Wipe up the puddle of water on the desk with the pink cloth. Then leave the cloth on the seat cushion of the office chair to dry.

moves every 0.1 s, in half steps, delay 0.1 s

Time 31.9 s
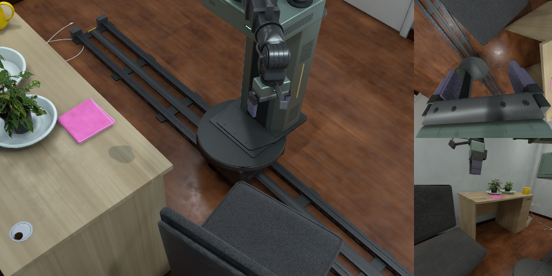C550 R546771504497600492407494463094e545722533

hold
R498500499
R489500494498502499500
R473500486494506498500
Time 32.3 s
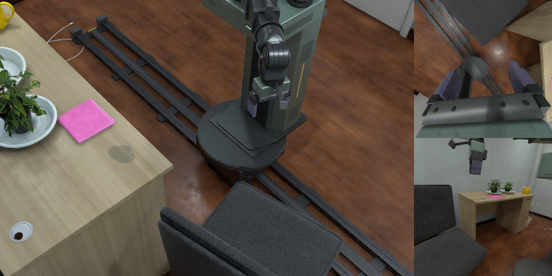C550 R546771504497600492407494463094e545722533

R455498479491510495500
R437498472487514494500
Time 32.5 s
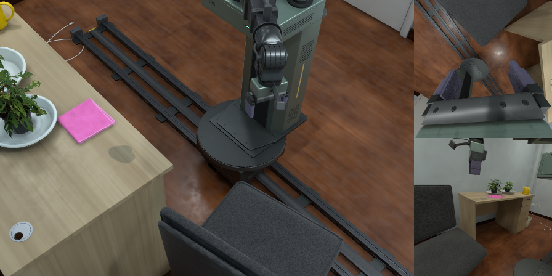C550 R542771502498599490406495466094e540722532

R417496466482518493500
R397494465478522492500
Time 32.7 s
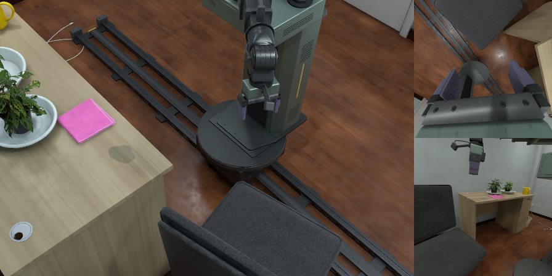C550 R537770500499599486405495470094e537722532

R377490465475526493500
R357486469472528493500
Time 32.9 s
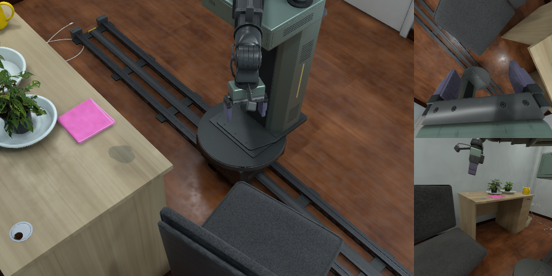C550 R522769495502597476402497481094e522722532

R340484476470532496500
R324478489467536499500
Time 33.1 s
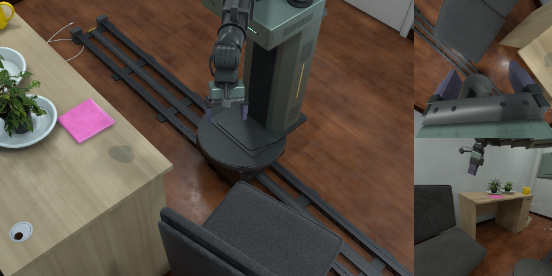C550 R506768492501594466400498492094e508722533

R311474504465538502500
R303470521465540505500
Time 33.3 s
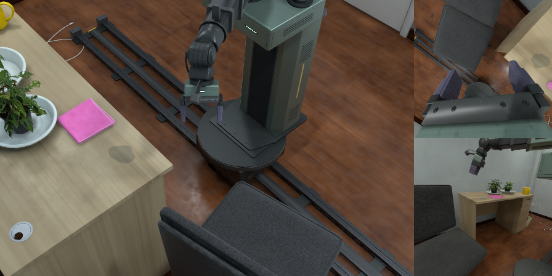C550 R486765491496589454400499506094e494722538

R298468537465542508500
R298466555468542510500
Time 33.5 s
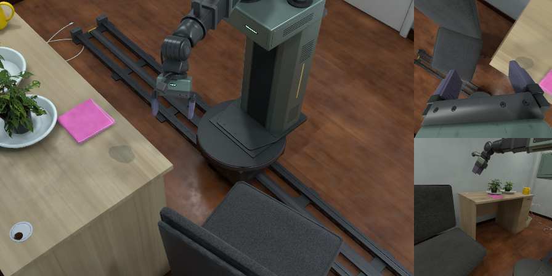C550 R470763493490584447402499518094e487722541

R306464571469542513500
R318462584470540514500
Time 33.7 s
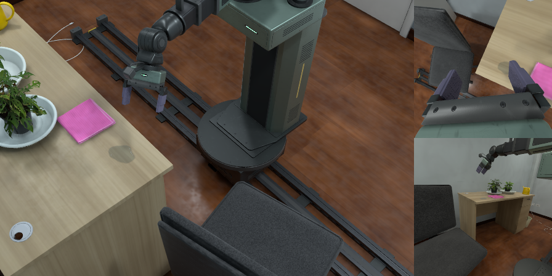C550 R443759501476575438407500536094e468722552

R332464596475538515500
R351466601479538516500
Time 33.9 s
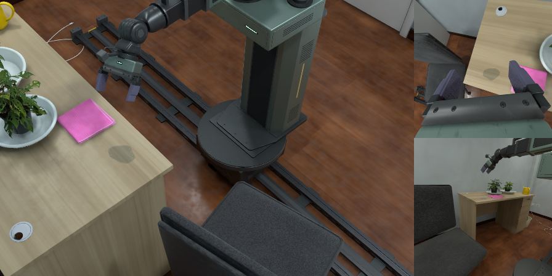C550 R423755510463567435413500549094e457722561

R374468598481534513500
R396472591484528513500
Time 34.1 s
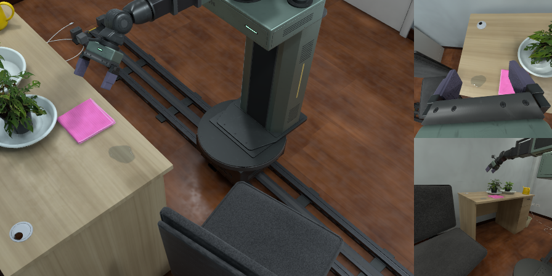C550 R408751521452560436420500560094e450722569

R417478577488524511500
R441484560492518509500
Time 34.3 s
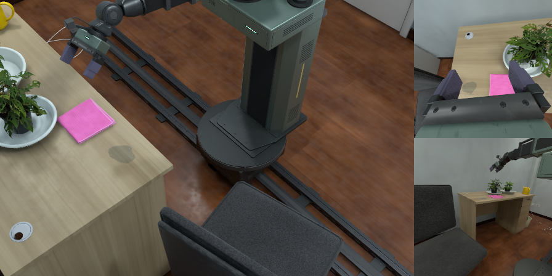C550 R400749529445555437425500566094e447722573

R463488539495512506500
R482494519
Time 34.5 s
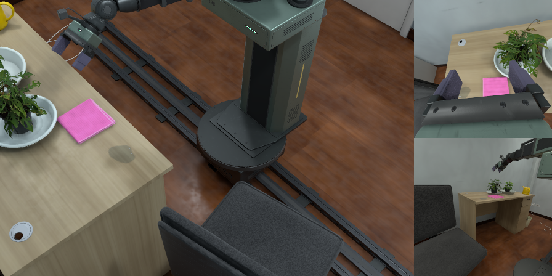C550 R393747536439552440430500571094e444722577

hold
hold
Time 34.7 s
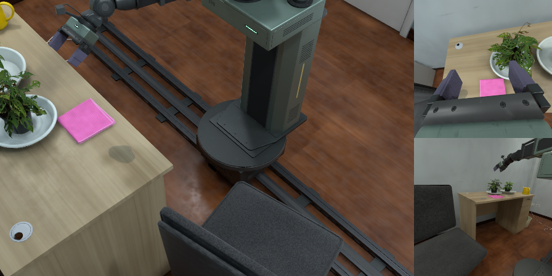C550 R391746538437550440431500573094e443722579

R500500500500502500500
hold
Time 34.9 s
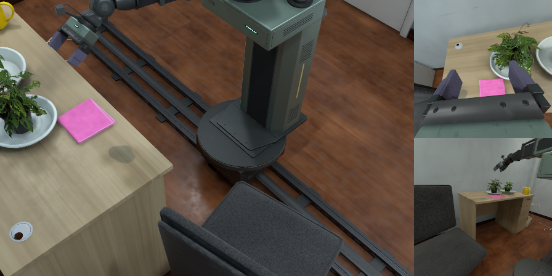C550 R391746538437550441432500573094e443722579

R500502500
R500508500e502508501
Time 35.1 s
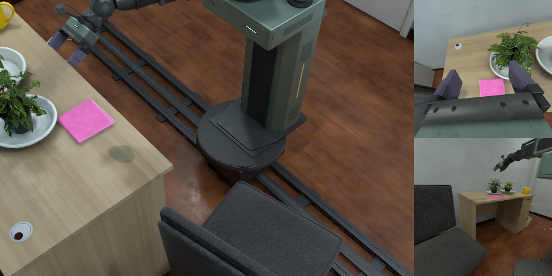C550 R390746538437550441432500573094e443722579

R500518500e502518501
R500526500e502528501
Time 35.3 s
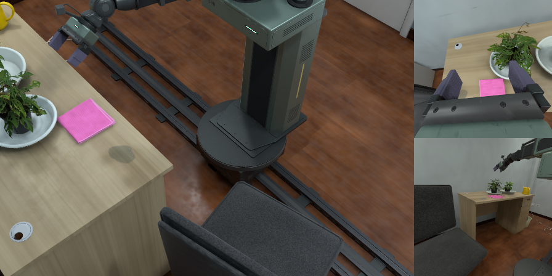C550 R390748538437550441432500573094e443724579

R500534500e500534500
R500542500e500540500
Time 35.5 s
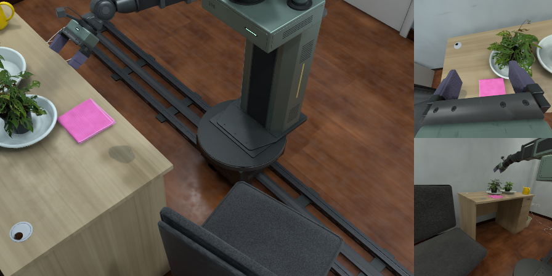C550 R391751538437550441432500573094e443727579

R500550500e498544499
R500556500e497544497
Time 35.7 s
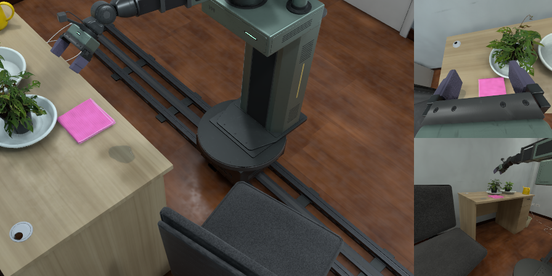C550 R390756538437550441432500573094e443732579

R500554500e498544499
R500552500e498544499
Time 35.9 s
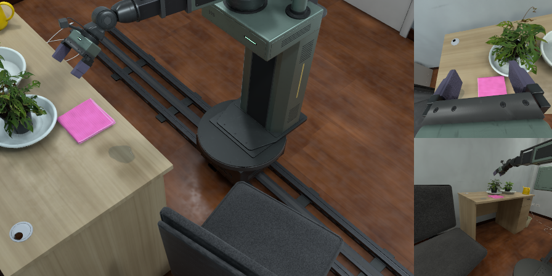C550 R390760538437551441432500573094e443735579

R500550500e500544500
R500552500e500544500
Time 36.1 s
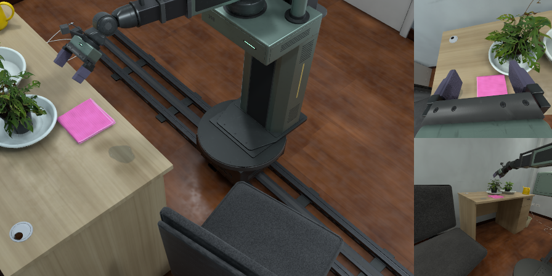C550 R390766538437552442432500573094e443742579

R500552500e500544500
R500550500e500544500
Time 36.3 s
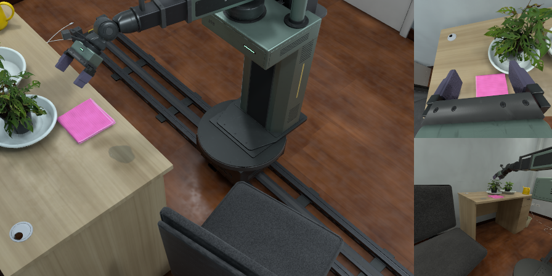C550 R390771538437552442432500573094e443747579

R500550500e500544500
R500550500e500544500
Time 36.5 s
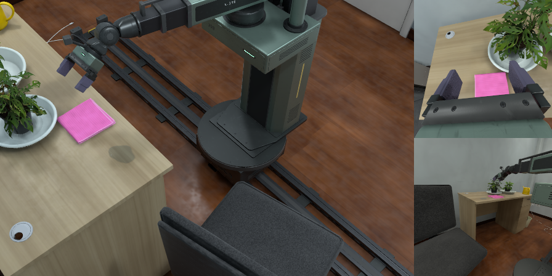C550 R390775538437552442432500573094e443750579

R500550500e500544500
R500550500e500544500
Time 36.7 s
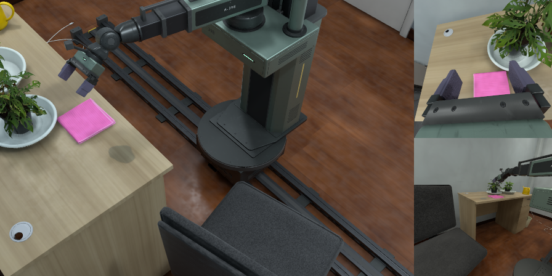C550 R390781538437552442432500573094e443757579

R500550500e500544500
R500550500e500544500
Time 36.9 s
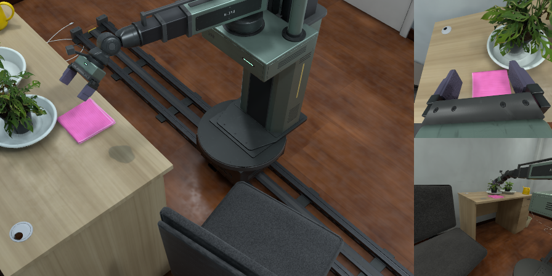C550 R390786538437552442432500573094e443762579

R500552500e500544500
R500550500e500544500
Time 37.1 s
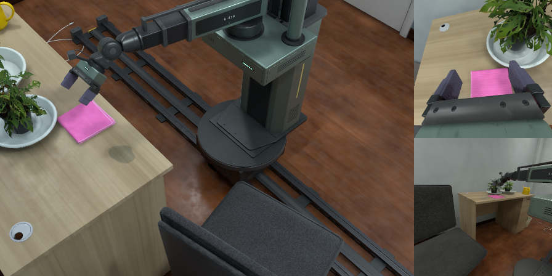C550 R390790538437552442432500573094e443765579

R500548500e500544500
R500552500e500544500
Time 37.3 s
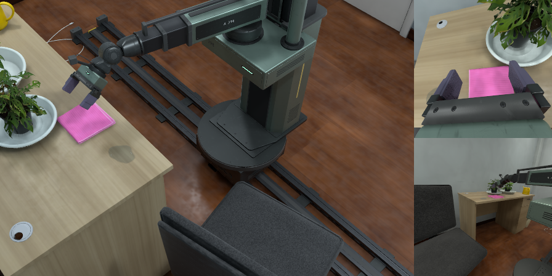C550 R390796538437552442432500573094e443772579

R500550500e500544500
R500550500e500544500
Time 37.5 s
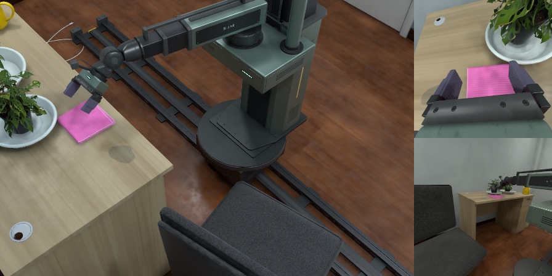C550 R390801538437552442432500573094e443777579

R502550501e500544500
R500548500e500544500
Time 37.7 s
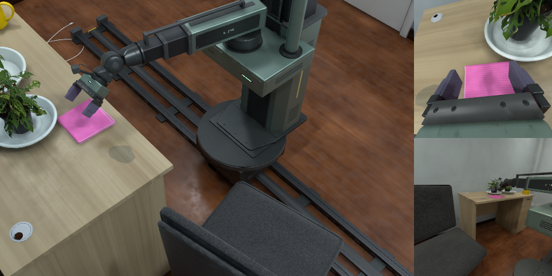C550 R391806538437552442432500573094e443782579

R500540500e502544501
R500532500e503536503
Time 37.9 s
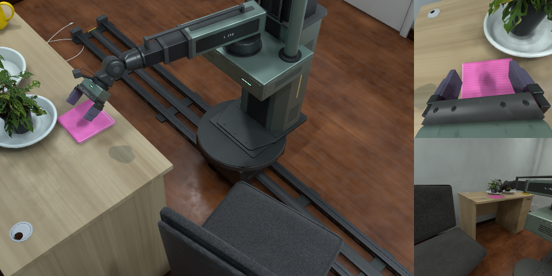C550 R391811538437551441432500573094e443787579

R500520500e502522501
R500508500e500510500
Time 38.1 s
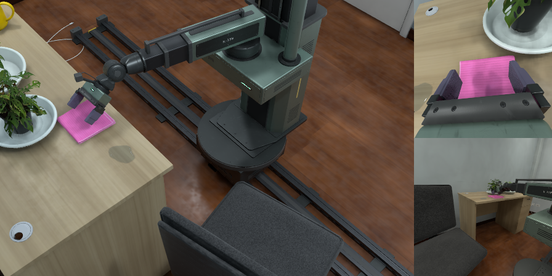C550 R391814538437550441432500573094e443790579

hold
hold
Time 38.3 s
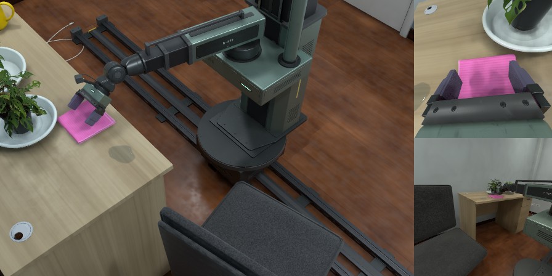C550 R391815538437550441432500573094e443790579

R500502500
R502514507508500493500
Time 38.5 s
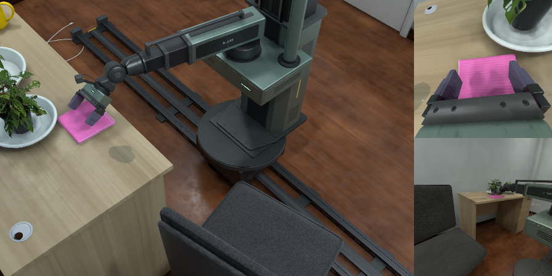C550 R391815538437550441432500573094e443790579

R504526511513500487460
R501528508514500486460
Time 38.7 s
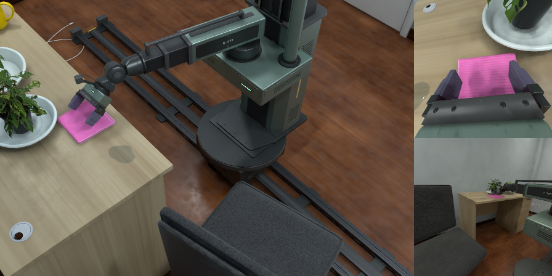C550 R391817539438554443432500573094e443790579

R499524504512500489460
R500514500506500492500
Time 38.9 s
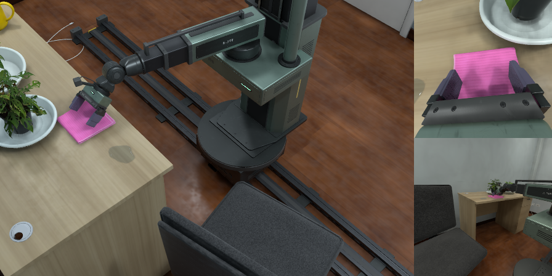C550 R391819540441559445432500573094e442790578

R500506500503500497460
R500502500500500500490
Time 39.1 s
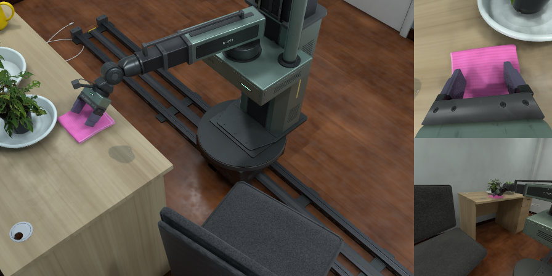C550 R391821540443562447432500573061e441790578

R500500500500500500490
R500500500500500500490
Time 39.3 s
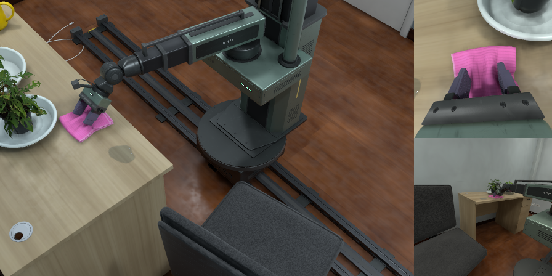C550 R391821540443562447432500573054e441790578

R500500500500500500490
R500500500500500500490
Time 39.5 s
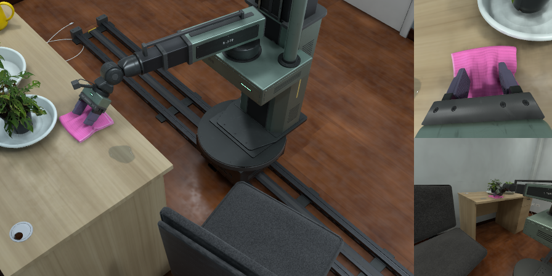C550 R391821540443562447432500573058e441790578

R500500500499500502490
R500498500499500502490
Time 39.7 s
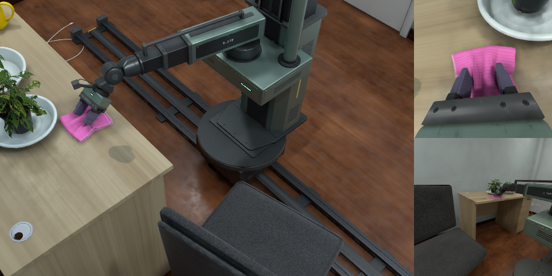C550 R391821540443562447432500573044e441790578

R500498500500500500490
R500498500500500500490
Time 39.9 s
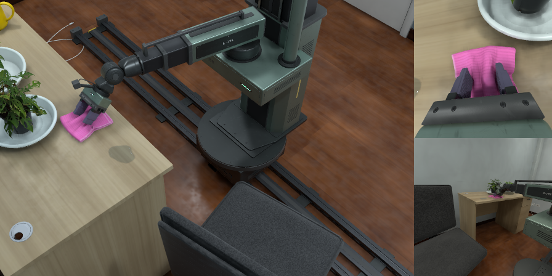C550 R391821540442562446432500573040e441790578

R500498500499500502490
R500500500499500502490
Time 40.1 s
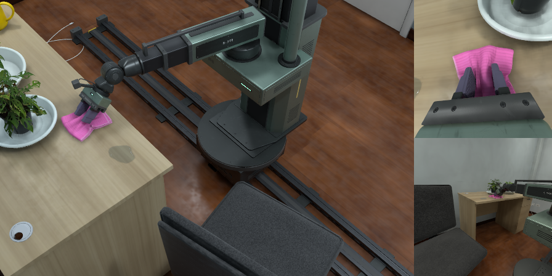C550 R391820540442562446432500573038e441790578

R500500500500500500490
R498500499500500500490
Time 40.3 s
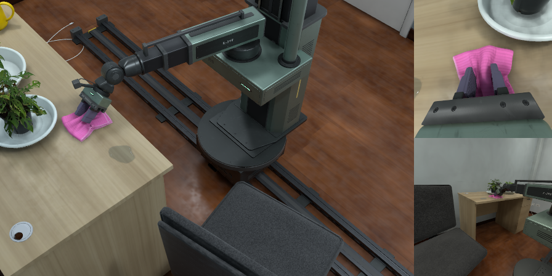C550 R391820540442561446432500573025e441791578

R498500499500500500490
R500500500500500500490
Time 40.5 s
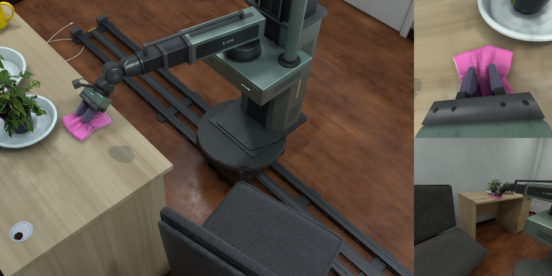C550 R391820540442561446432500573028e441791578

R500500500500500500490
R500500500500500500492
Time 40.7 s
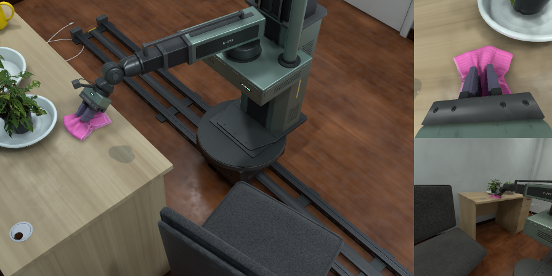C550 R391820540442561446432500573017e441791578

R500500500500500500492
R500500500500500500490
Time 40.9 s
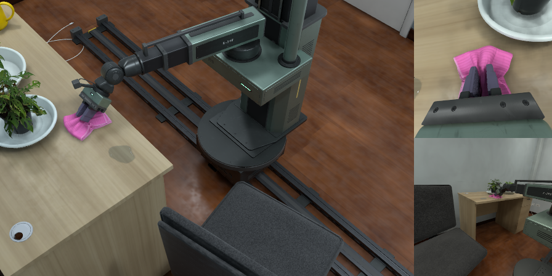C550 R391820540442561446432500573019e441791578

R500500500500500500492
R500500500500500500494
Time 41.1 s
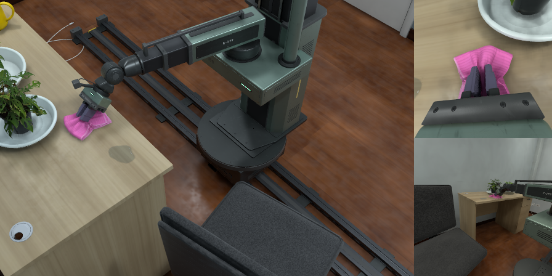C550 R391820540442561446432500573013e441791578

R500500500500500500494
R500500500500500500493
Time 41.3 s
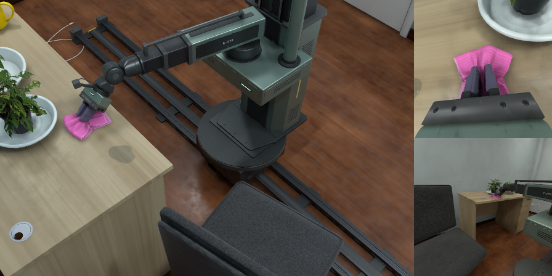C550 R391820540442561446432500573013e441791578

hold
R498500499501500498494
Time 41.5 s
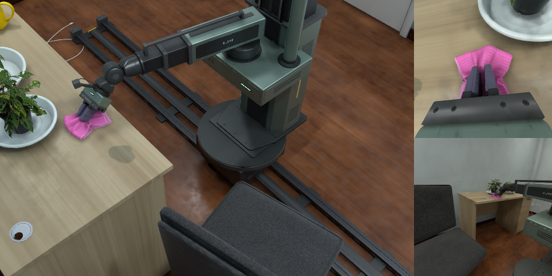C550 R391820540442561446432500573011e441791578

R498500499501500498494
R500502500500500500494
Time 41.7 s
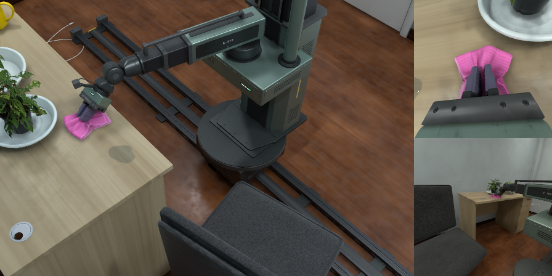C550 R391820540442561446432500573011e441790578

hold
R500500500
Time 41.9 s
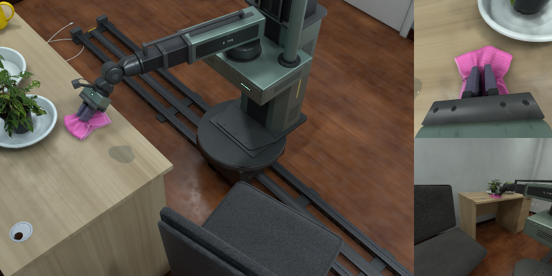C550 R391820540442561446432500573011e441791578

R501500498
R517492485496494505500
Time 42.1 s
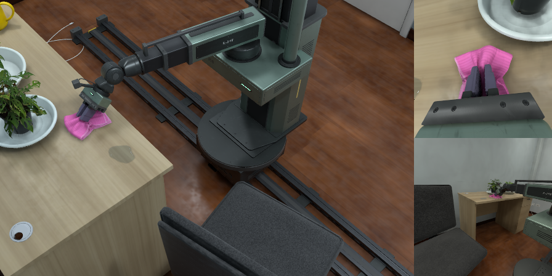C550 R391820540442561446432500573011e441791578

R536484468491486508500
R556484453492480507500
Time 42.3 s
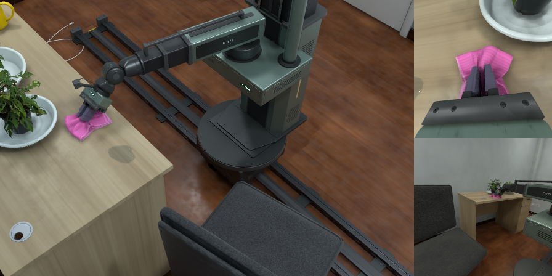C550 R394819538442559443430500571011e445791577

R568490442496476505500
R572498437500474500500
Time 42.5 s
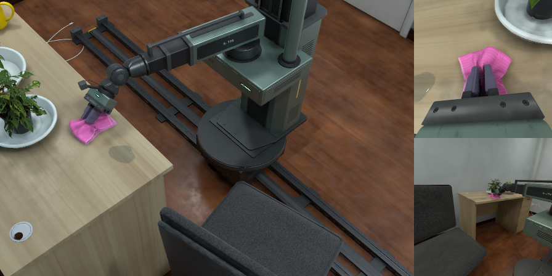C550 R400818532446556437424500566011e449791575

R570506436503472497500
R565510442507476495500
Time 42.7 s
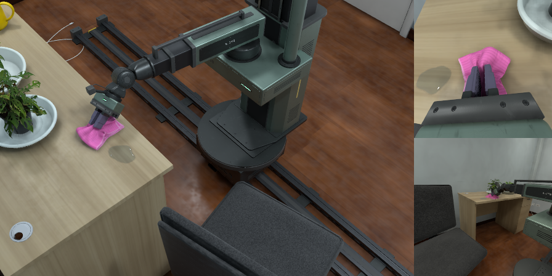C550 R406818527450556434420500560011e451791573

R559516450511482493500
R553512453508488493500
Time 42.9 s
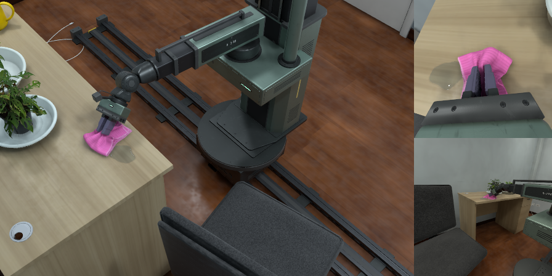C550 R413819520457558431415500553011e455791569

R552506455
R552502455
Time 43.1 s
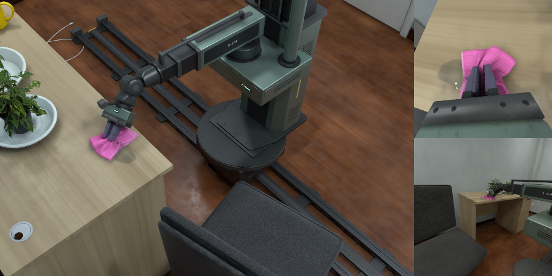C550 R420820514461561431413500549011e460791563

R550502451501498498500
R550502448
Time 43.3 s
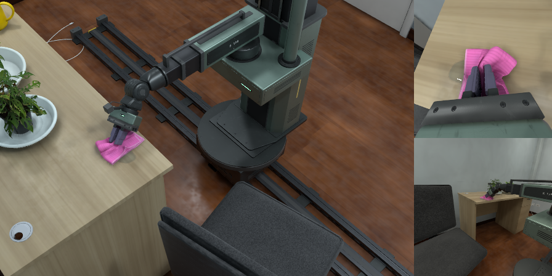C550 R425820511461561431413500549011e462791561

R550502445
R545502444
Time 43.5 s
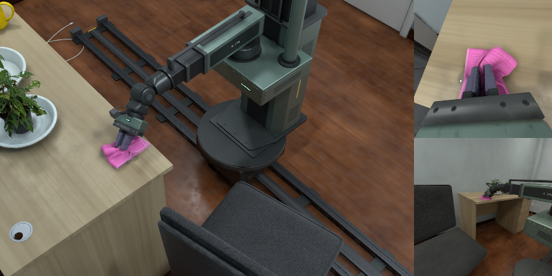C550 R431820504461562432413499549011e468791554

R538502443
R521502445
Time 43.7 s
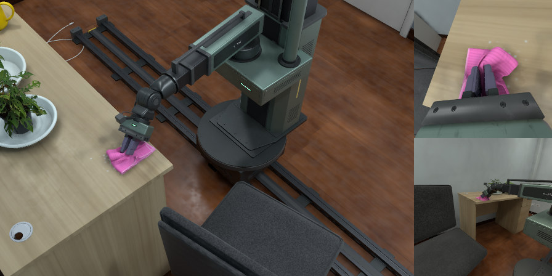C550 R436820499461562432413499549011e472791550

R496502451
R471502469
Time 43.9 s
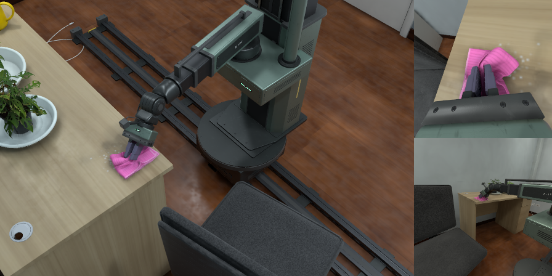C550 R438821493461562432413499549011e471791545

R453500495
R444500521
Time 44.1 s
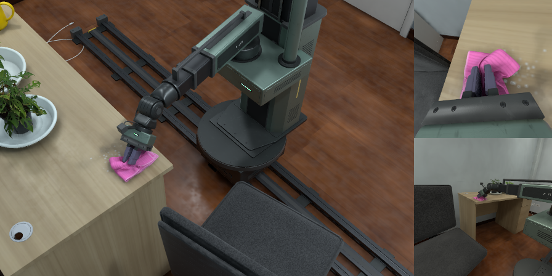C550 R435821491462562431413500549011e467791544

R444500537
R444500547
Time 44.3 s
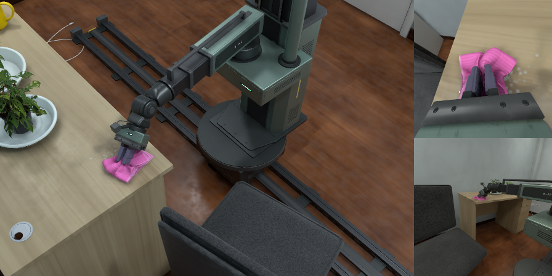C550 R429821494462562431413501548011e463791547

R446500551
R453500552
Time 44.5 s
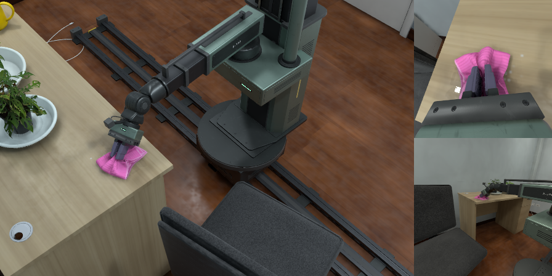C550 R423821499462562431413501548011e458791552

R461500551
R485500537
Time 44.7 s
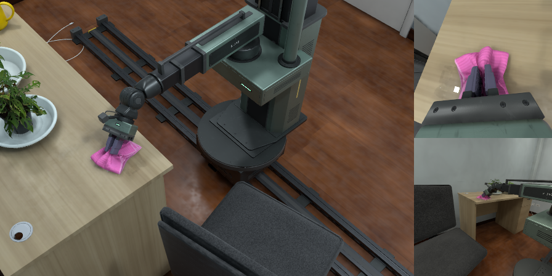C550 R419821505462561431413501548011e455791556

R512502517
R533502491
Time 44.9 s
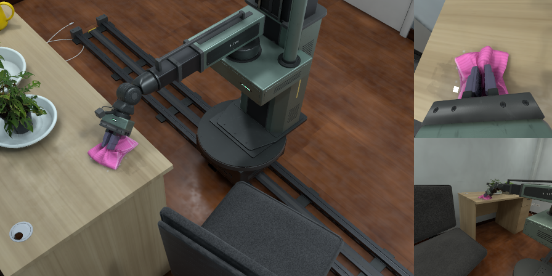C550 R418820507462561431413501549011e455791558

R545502470
R549500455
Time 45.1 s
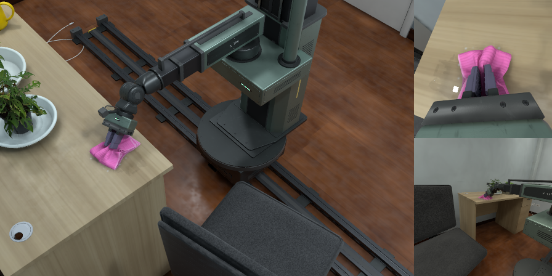C550 R422821506461562431413500549011e460791556

R550500448
R548500447
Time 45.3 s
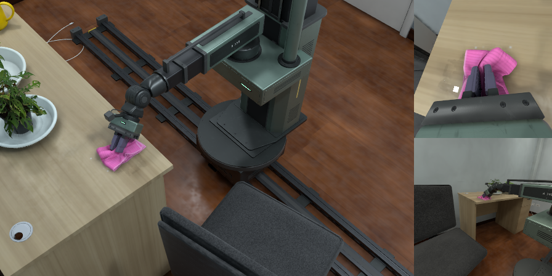C550 R428821501461562432413500549011e465791552

R550500448
R553494448497496500500
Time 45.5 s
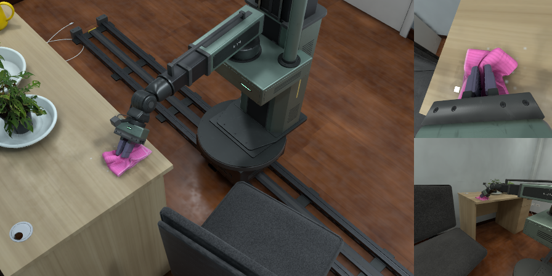C550 R433821496461562432413499549011e469791547

R556488450492492504500
R559478455485488506500
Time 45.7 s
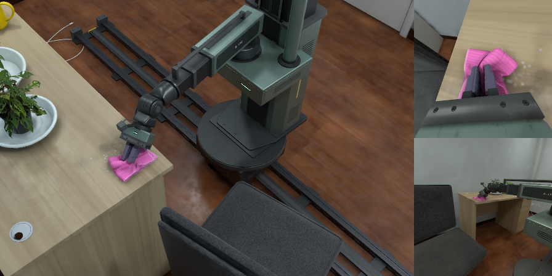C550 R439820490462561430412499548011e474790544

R566470460481482508500
R574470462481478508500
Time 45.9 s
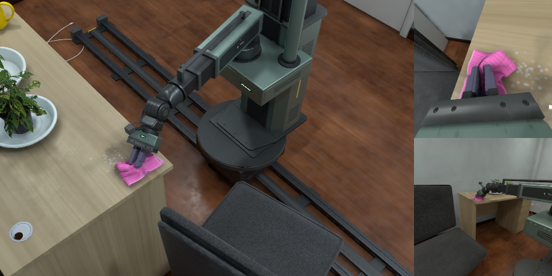C550 R444818486463557426411500545011e476791543

R580474467484476507500
R585478471486476504500
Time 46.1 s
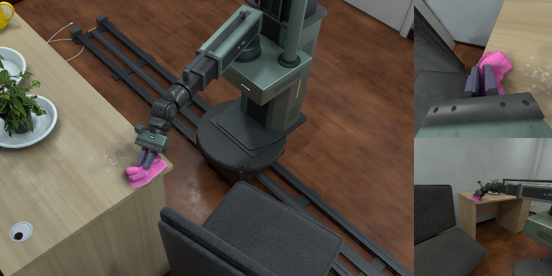C550 R452815482467550420408500538011e481791542

R587482472487476503500
R559488481492482501500
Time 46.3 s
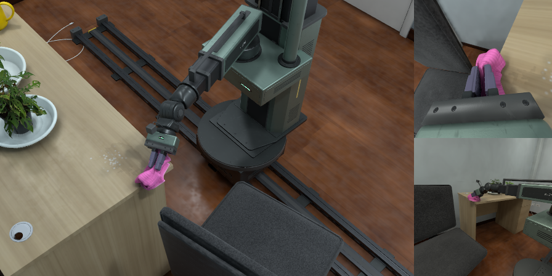C550 R461813479473545415405500531011e487791542

R523494493
R504498498500496500500
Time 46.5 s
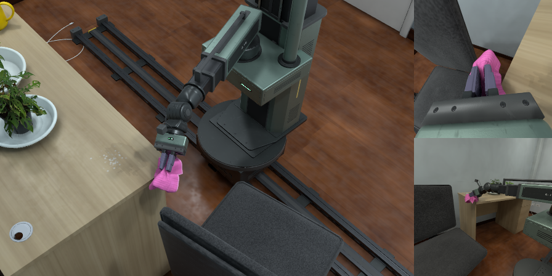C550 R469811477478542412403500524011e491791542

R500500500
hold
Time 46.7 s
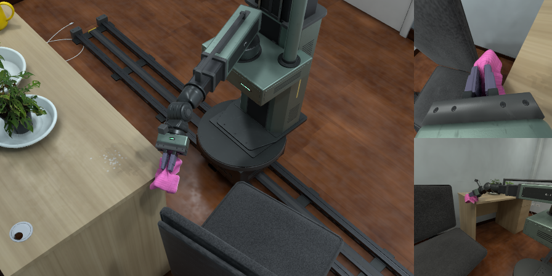C550 R469811477479542412403500523011e491791542

R500500500500498500500
R503500500
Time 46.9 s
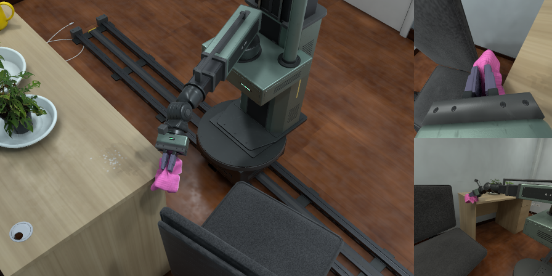C550 R469811477479542412403500523011e491791542

R526500493500494500500
R558500483500488500500
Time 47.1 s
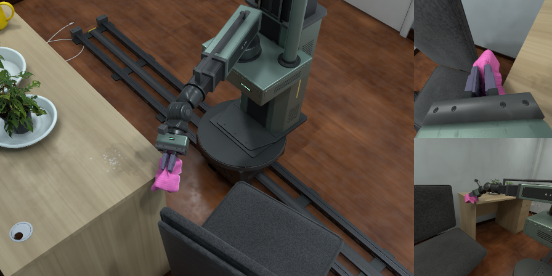C550 R470811477479542412403500523011e492791541

R579500476500484500500
R590500475500482500500
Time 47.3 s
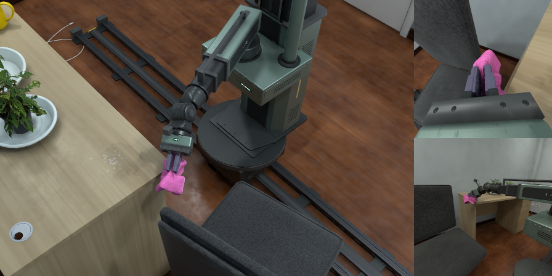C550 R477811474483542411402500518011e497791540

R597500473500480500500
R599500470500480500500
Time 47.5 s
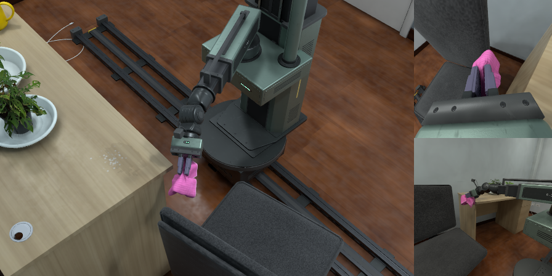C550 R487811471489542410401500512011e503791538

R601500471500480500500
R601498471500480500500
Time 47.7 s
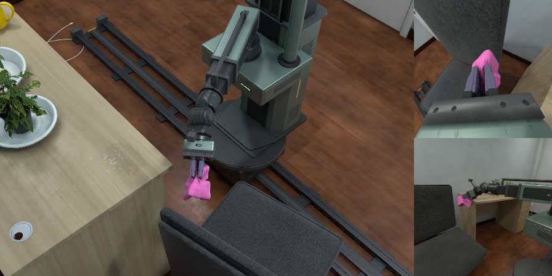C550 R498811468494542410400500506011e509791535

R601498471498480499500
R601500471501480498500
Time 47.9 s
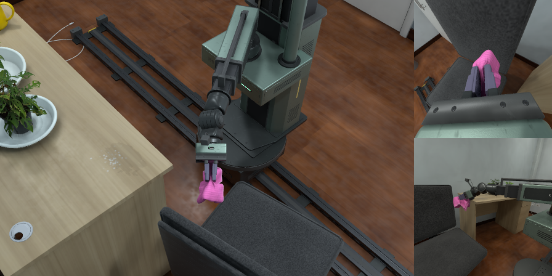C550 R509811465500542409400499499010e516791533

R601500471500478500500
R601500471500478500500
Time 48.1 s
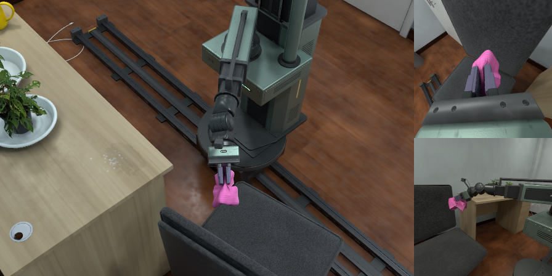C550 R517811463505542410400500495010e519791531

R598500471500480500500
R594498473500482500500
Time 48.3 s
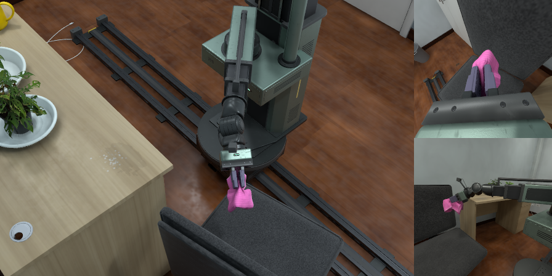C550 R528811459511542410401500487010e525791528

R584498476498484499500
R572500481501484498500
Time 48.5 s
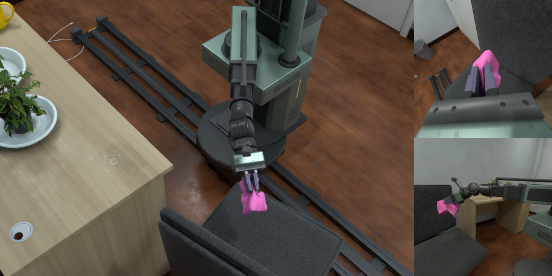C550 R538811456517542411402499481010e531791525

R546500488
R517498495500494500500
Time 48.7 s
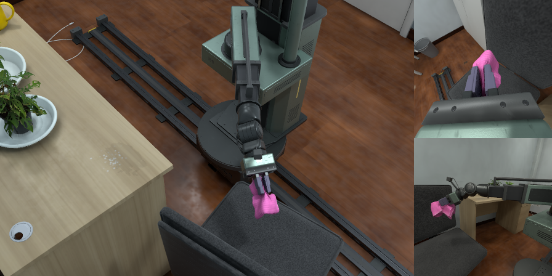C550 R546811454521542412403500477010e536791522

hold
R500500500
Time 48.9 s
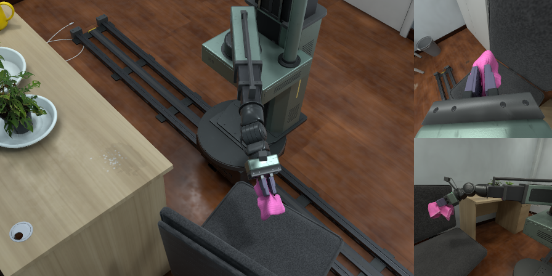C550 R548811454523542412403500475010e537791521

hold
hold
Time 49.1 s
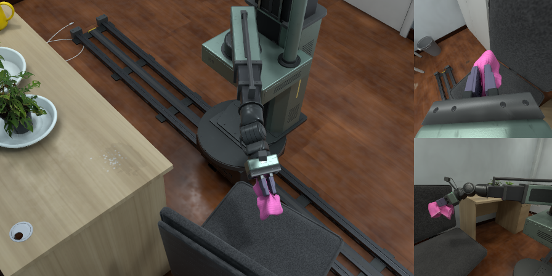C550 R548811454523542412403500475010e537791521

hold
R500504500
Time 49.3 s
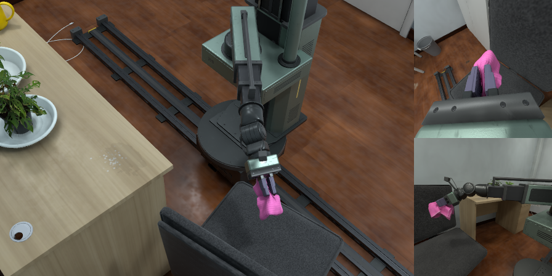C550 R548811454523542412403500475010e537791521

R500514500e500514500
R500524500e502524501
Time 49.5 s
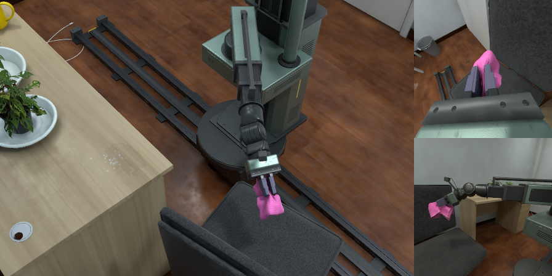C550 R548811454523542412403500475010e537791521

R500532500e502534501
R500540500e500538500
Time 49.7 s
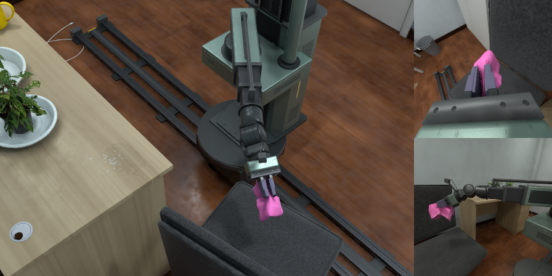C550 R548814453523542412403500475010e537793521

R500548500e501542498
R502554501e501544498
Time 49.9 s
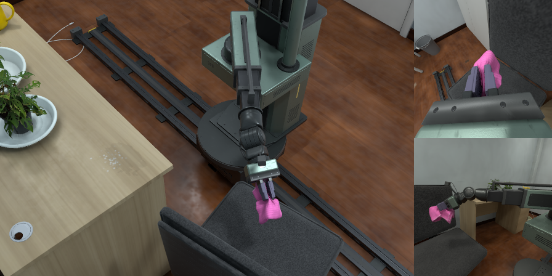C550 R548818453523542412403500475010e537798521

R502556501e503544497
R500554500e501544498
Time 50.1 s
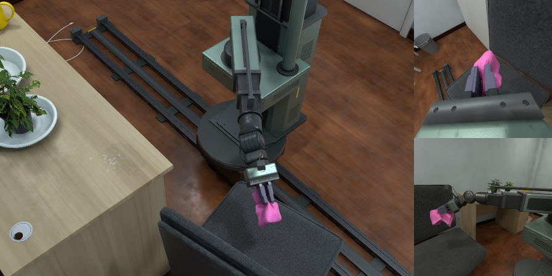C550 R548825454523544413403500475010e537805521

R500548500e501544498
R500550500e501544498
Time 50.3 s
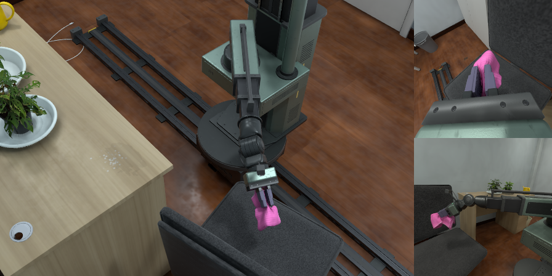C550 R548830454523544413403500475010e537810521

R500550500e501544498
R501550498e501544498
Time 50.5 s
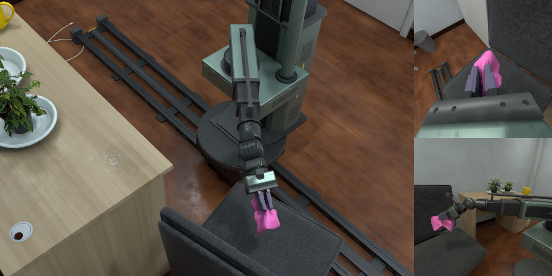C550 R548835454523544413403500475010e537815521

R502550501e503544500
R502550501e502544501
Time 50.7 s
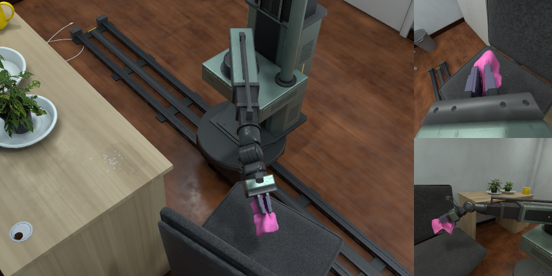C550 R548840453523544413403500475010e537820521

R500548500e500544500
R500550500e501544498
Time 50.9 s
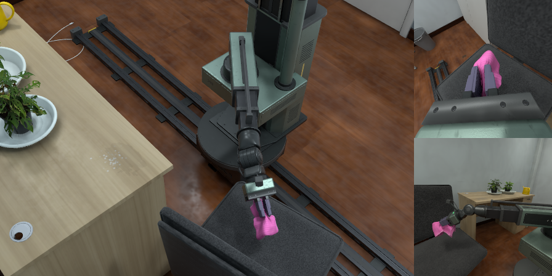C550 R548845454523544413403500475010e537825521

R500550500e500544500
R500548500e500544500
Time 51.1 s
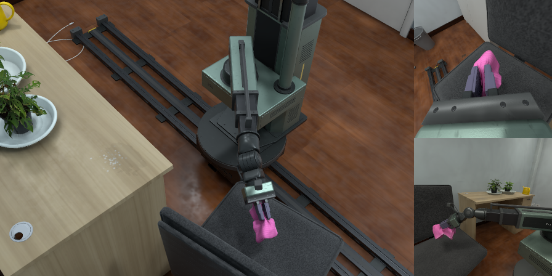C550 R548850454523544413403500475010e537830521

R500550500e501544498
R500550500e501544498
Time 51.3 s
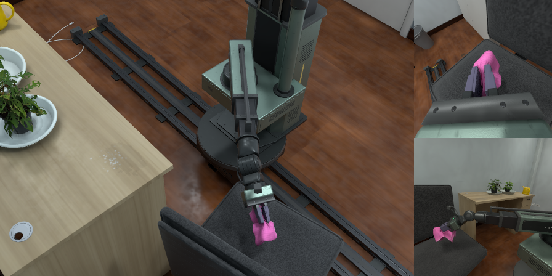C550 R548854454523544413403500475010e537833521

R503550500e501544498
R502548501e503544500
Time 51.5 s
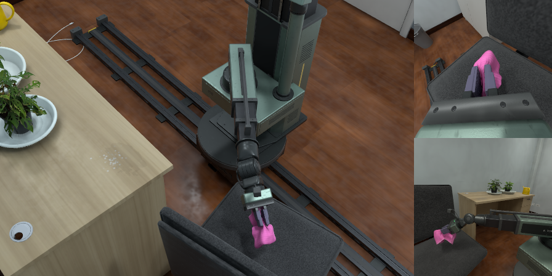C550 R548859454523544413403500475010e537838521

R500550500e500544500
R500550500e500544500
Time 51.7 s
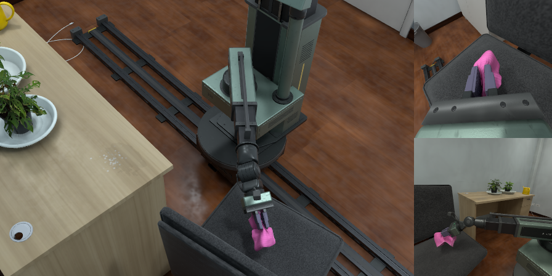C550 R548865454523544413403500475010e537845521

R500550500e501544498
R500548500e500544500
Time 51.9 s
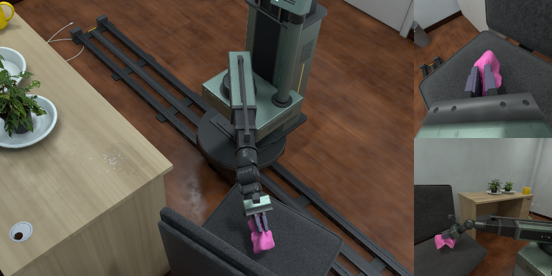C550 R548870454523544413403500475010e537850521

R500542500e502544501
R500534500e500540503
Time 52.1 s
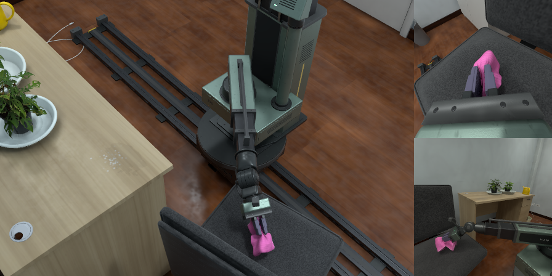C550 R548875453523544413403500475010e537855521

R500524500e500528503
R500512500e502514501
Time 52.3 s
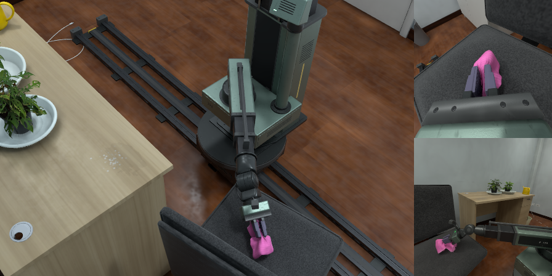C550 R548878454523543412403500475010e537857521

hold
hold
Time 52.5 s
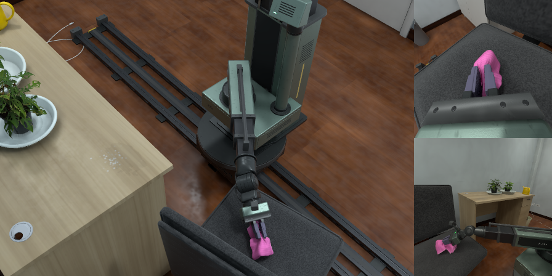C550 R548880453523542412403500475010e537859521

hold
R501518498512498502500
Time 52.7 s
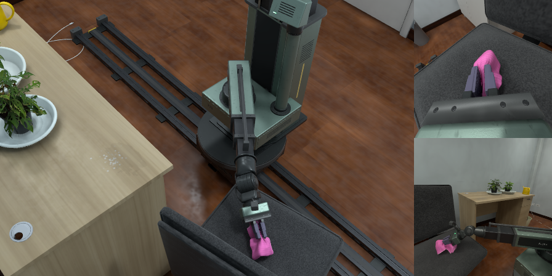C550 R548880454523542412403500475010e537859521

R503536497523498506500
R503542497526498509500
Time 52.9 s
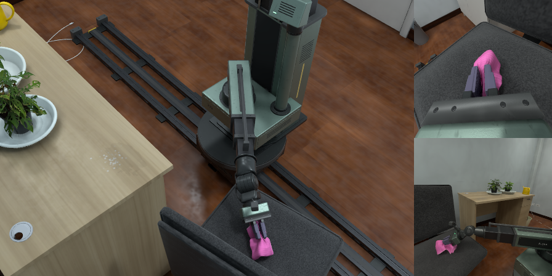C550 R548882453522548415403500475010e537859519

R503540497526500509500
R503534497523500506500
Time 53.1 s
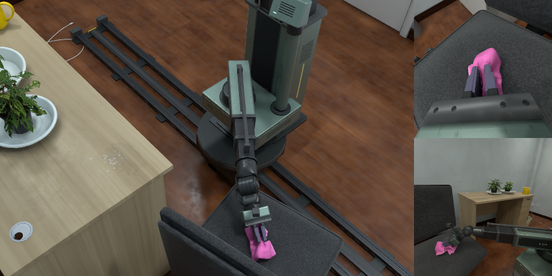C550 R548885453521554419403500475010e538859518

R500526497519498505500
R498516499
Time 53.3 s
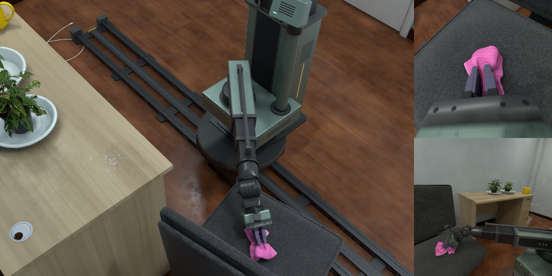C550 R548889453519562424403500475010e539859515

R500506500504498501500
hold
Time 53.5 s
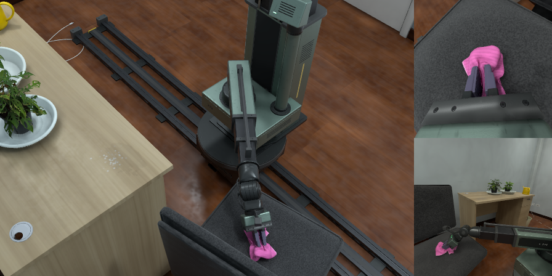C550 R548891453519565427403500475010e539859513

hold
R500500500498500499540
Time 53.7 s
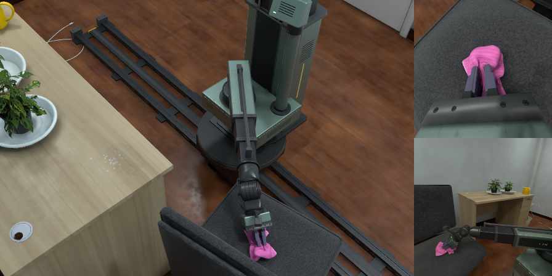C550 R548891453519566427403500475010e539859513

R500498500498500499540
R498498499497500500540
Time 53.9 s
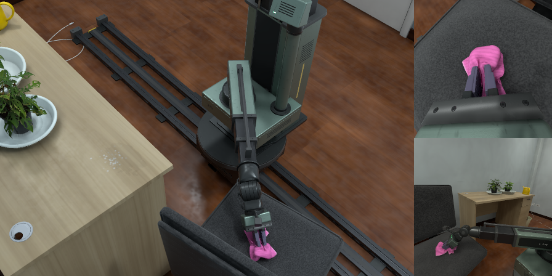C550 R548890453519565426403500475010e539859513

R498498499497498500540
R500498500497498500540
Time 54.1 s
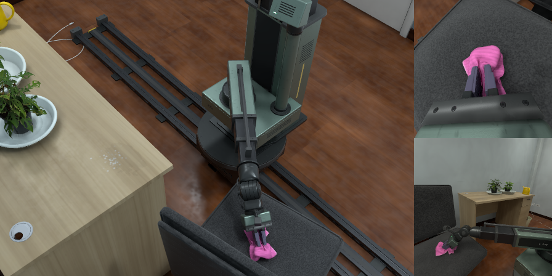C550 R548890453519565426403500476010e539859514

R500496500496500499540
R500494500494500498540
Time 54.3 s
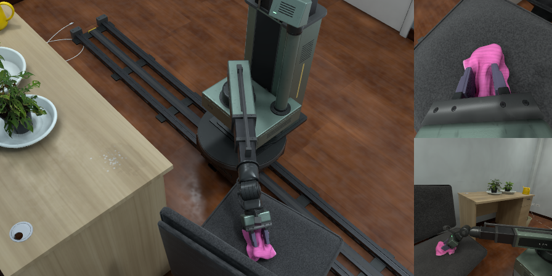C550 R548890453519564425403500475048e539859514

R499490504493500497540
R500474523484498495540
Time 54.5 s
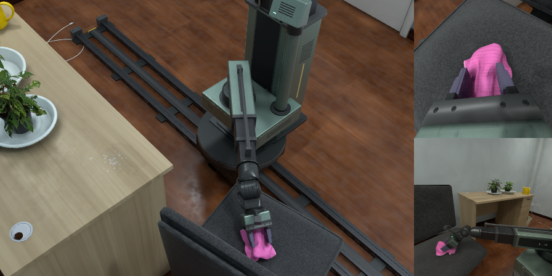C550 R548889453520562424403500475062e538859515

R499460543474494494500
R500460564474486494500
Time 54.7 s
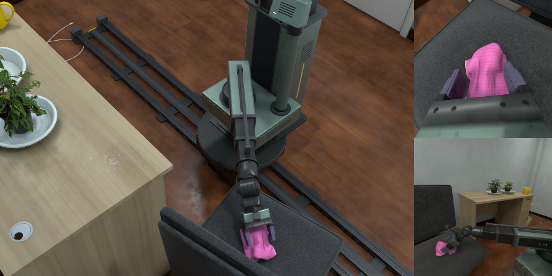C550 R548886456522556420403500474090e537859522

R499468581479478494500
R498478591487470494500
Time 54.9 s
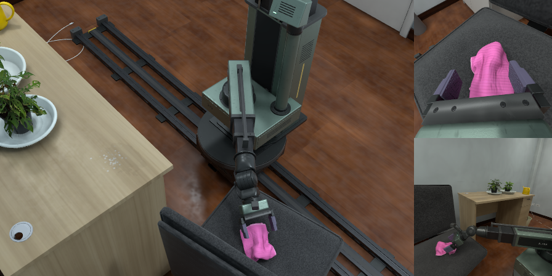C550 R548882464528548417405500468094e534859532

R501486594491466495500
R501494591497464497500
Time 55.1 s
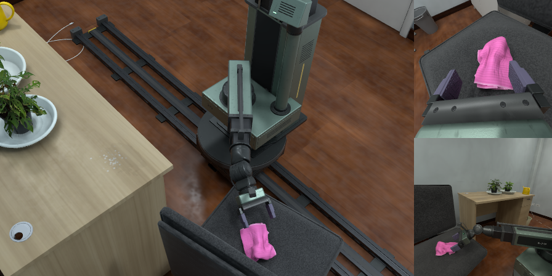C550 R548880474539544419410500457094e530859541

R501498591498462499500
R502500584500466500500
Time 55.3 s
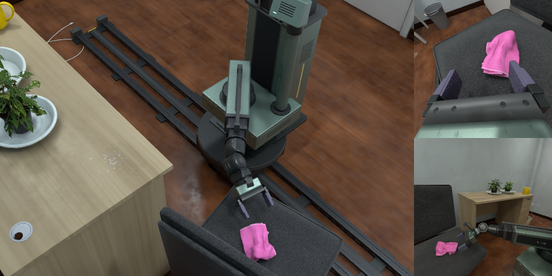C550 R548880482547542422414500448094e528859544

R500502572500474500500
R500502544501484498500
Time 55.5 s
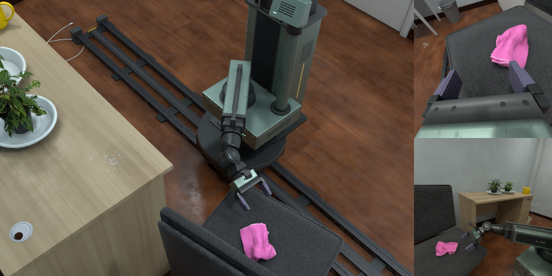C550 R548879491556542429422499438094e525859550

hold
hold
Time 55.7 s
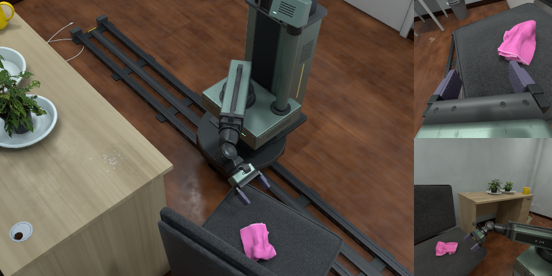C550 R548879497561542433426500433094e523859554

hold
hold
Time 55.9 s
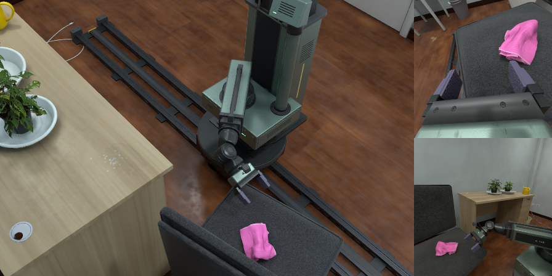C550 R548879496561542433426500433094e523859554

hold
hold
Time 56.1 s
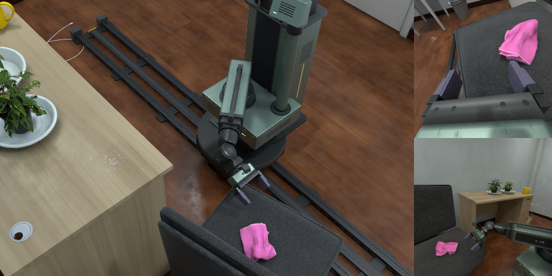C550 R548879496561542433426500433094e523859554

hold
hold
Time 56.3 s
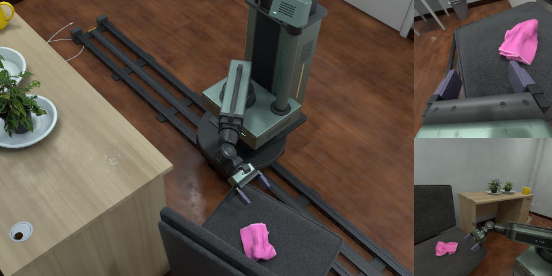C550 R548879496561542433426500433094e523859554

hold
hold
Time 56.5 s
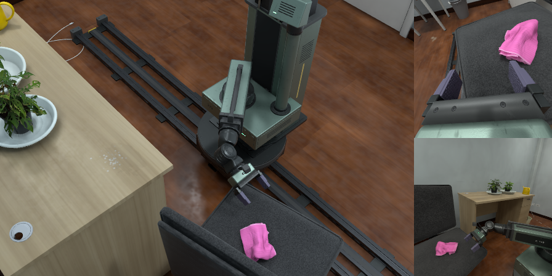C550 R548879496561542433426500433094e523859554

hold
hold
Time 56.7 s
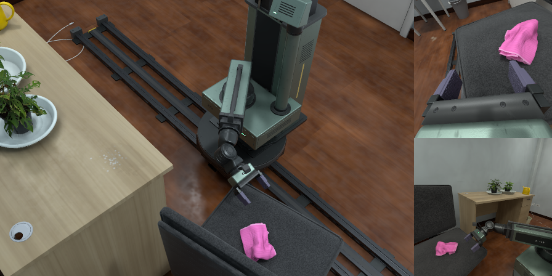C550 R548879496561542433426500433094e523859554

hold
hold
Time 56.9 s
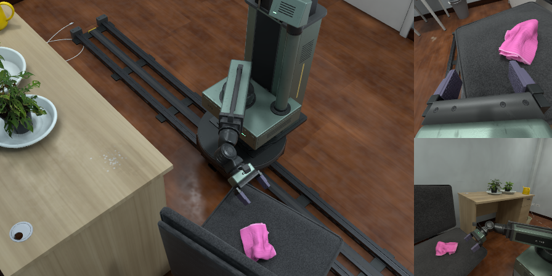C550 R548879496561542433426500433094e523859554

hold
hold
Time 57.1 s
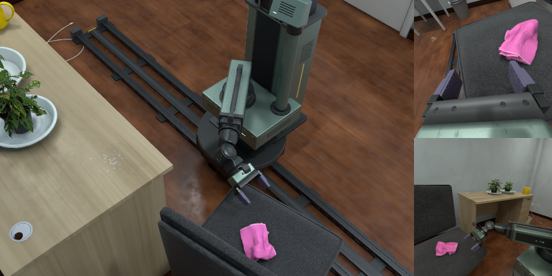C550 R548879496561542433426500433094e523859554

done
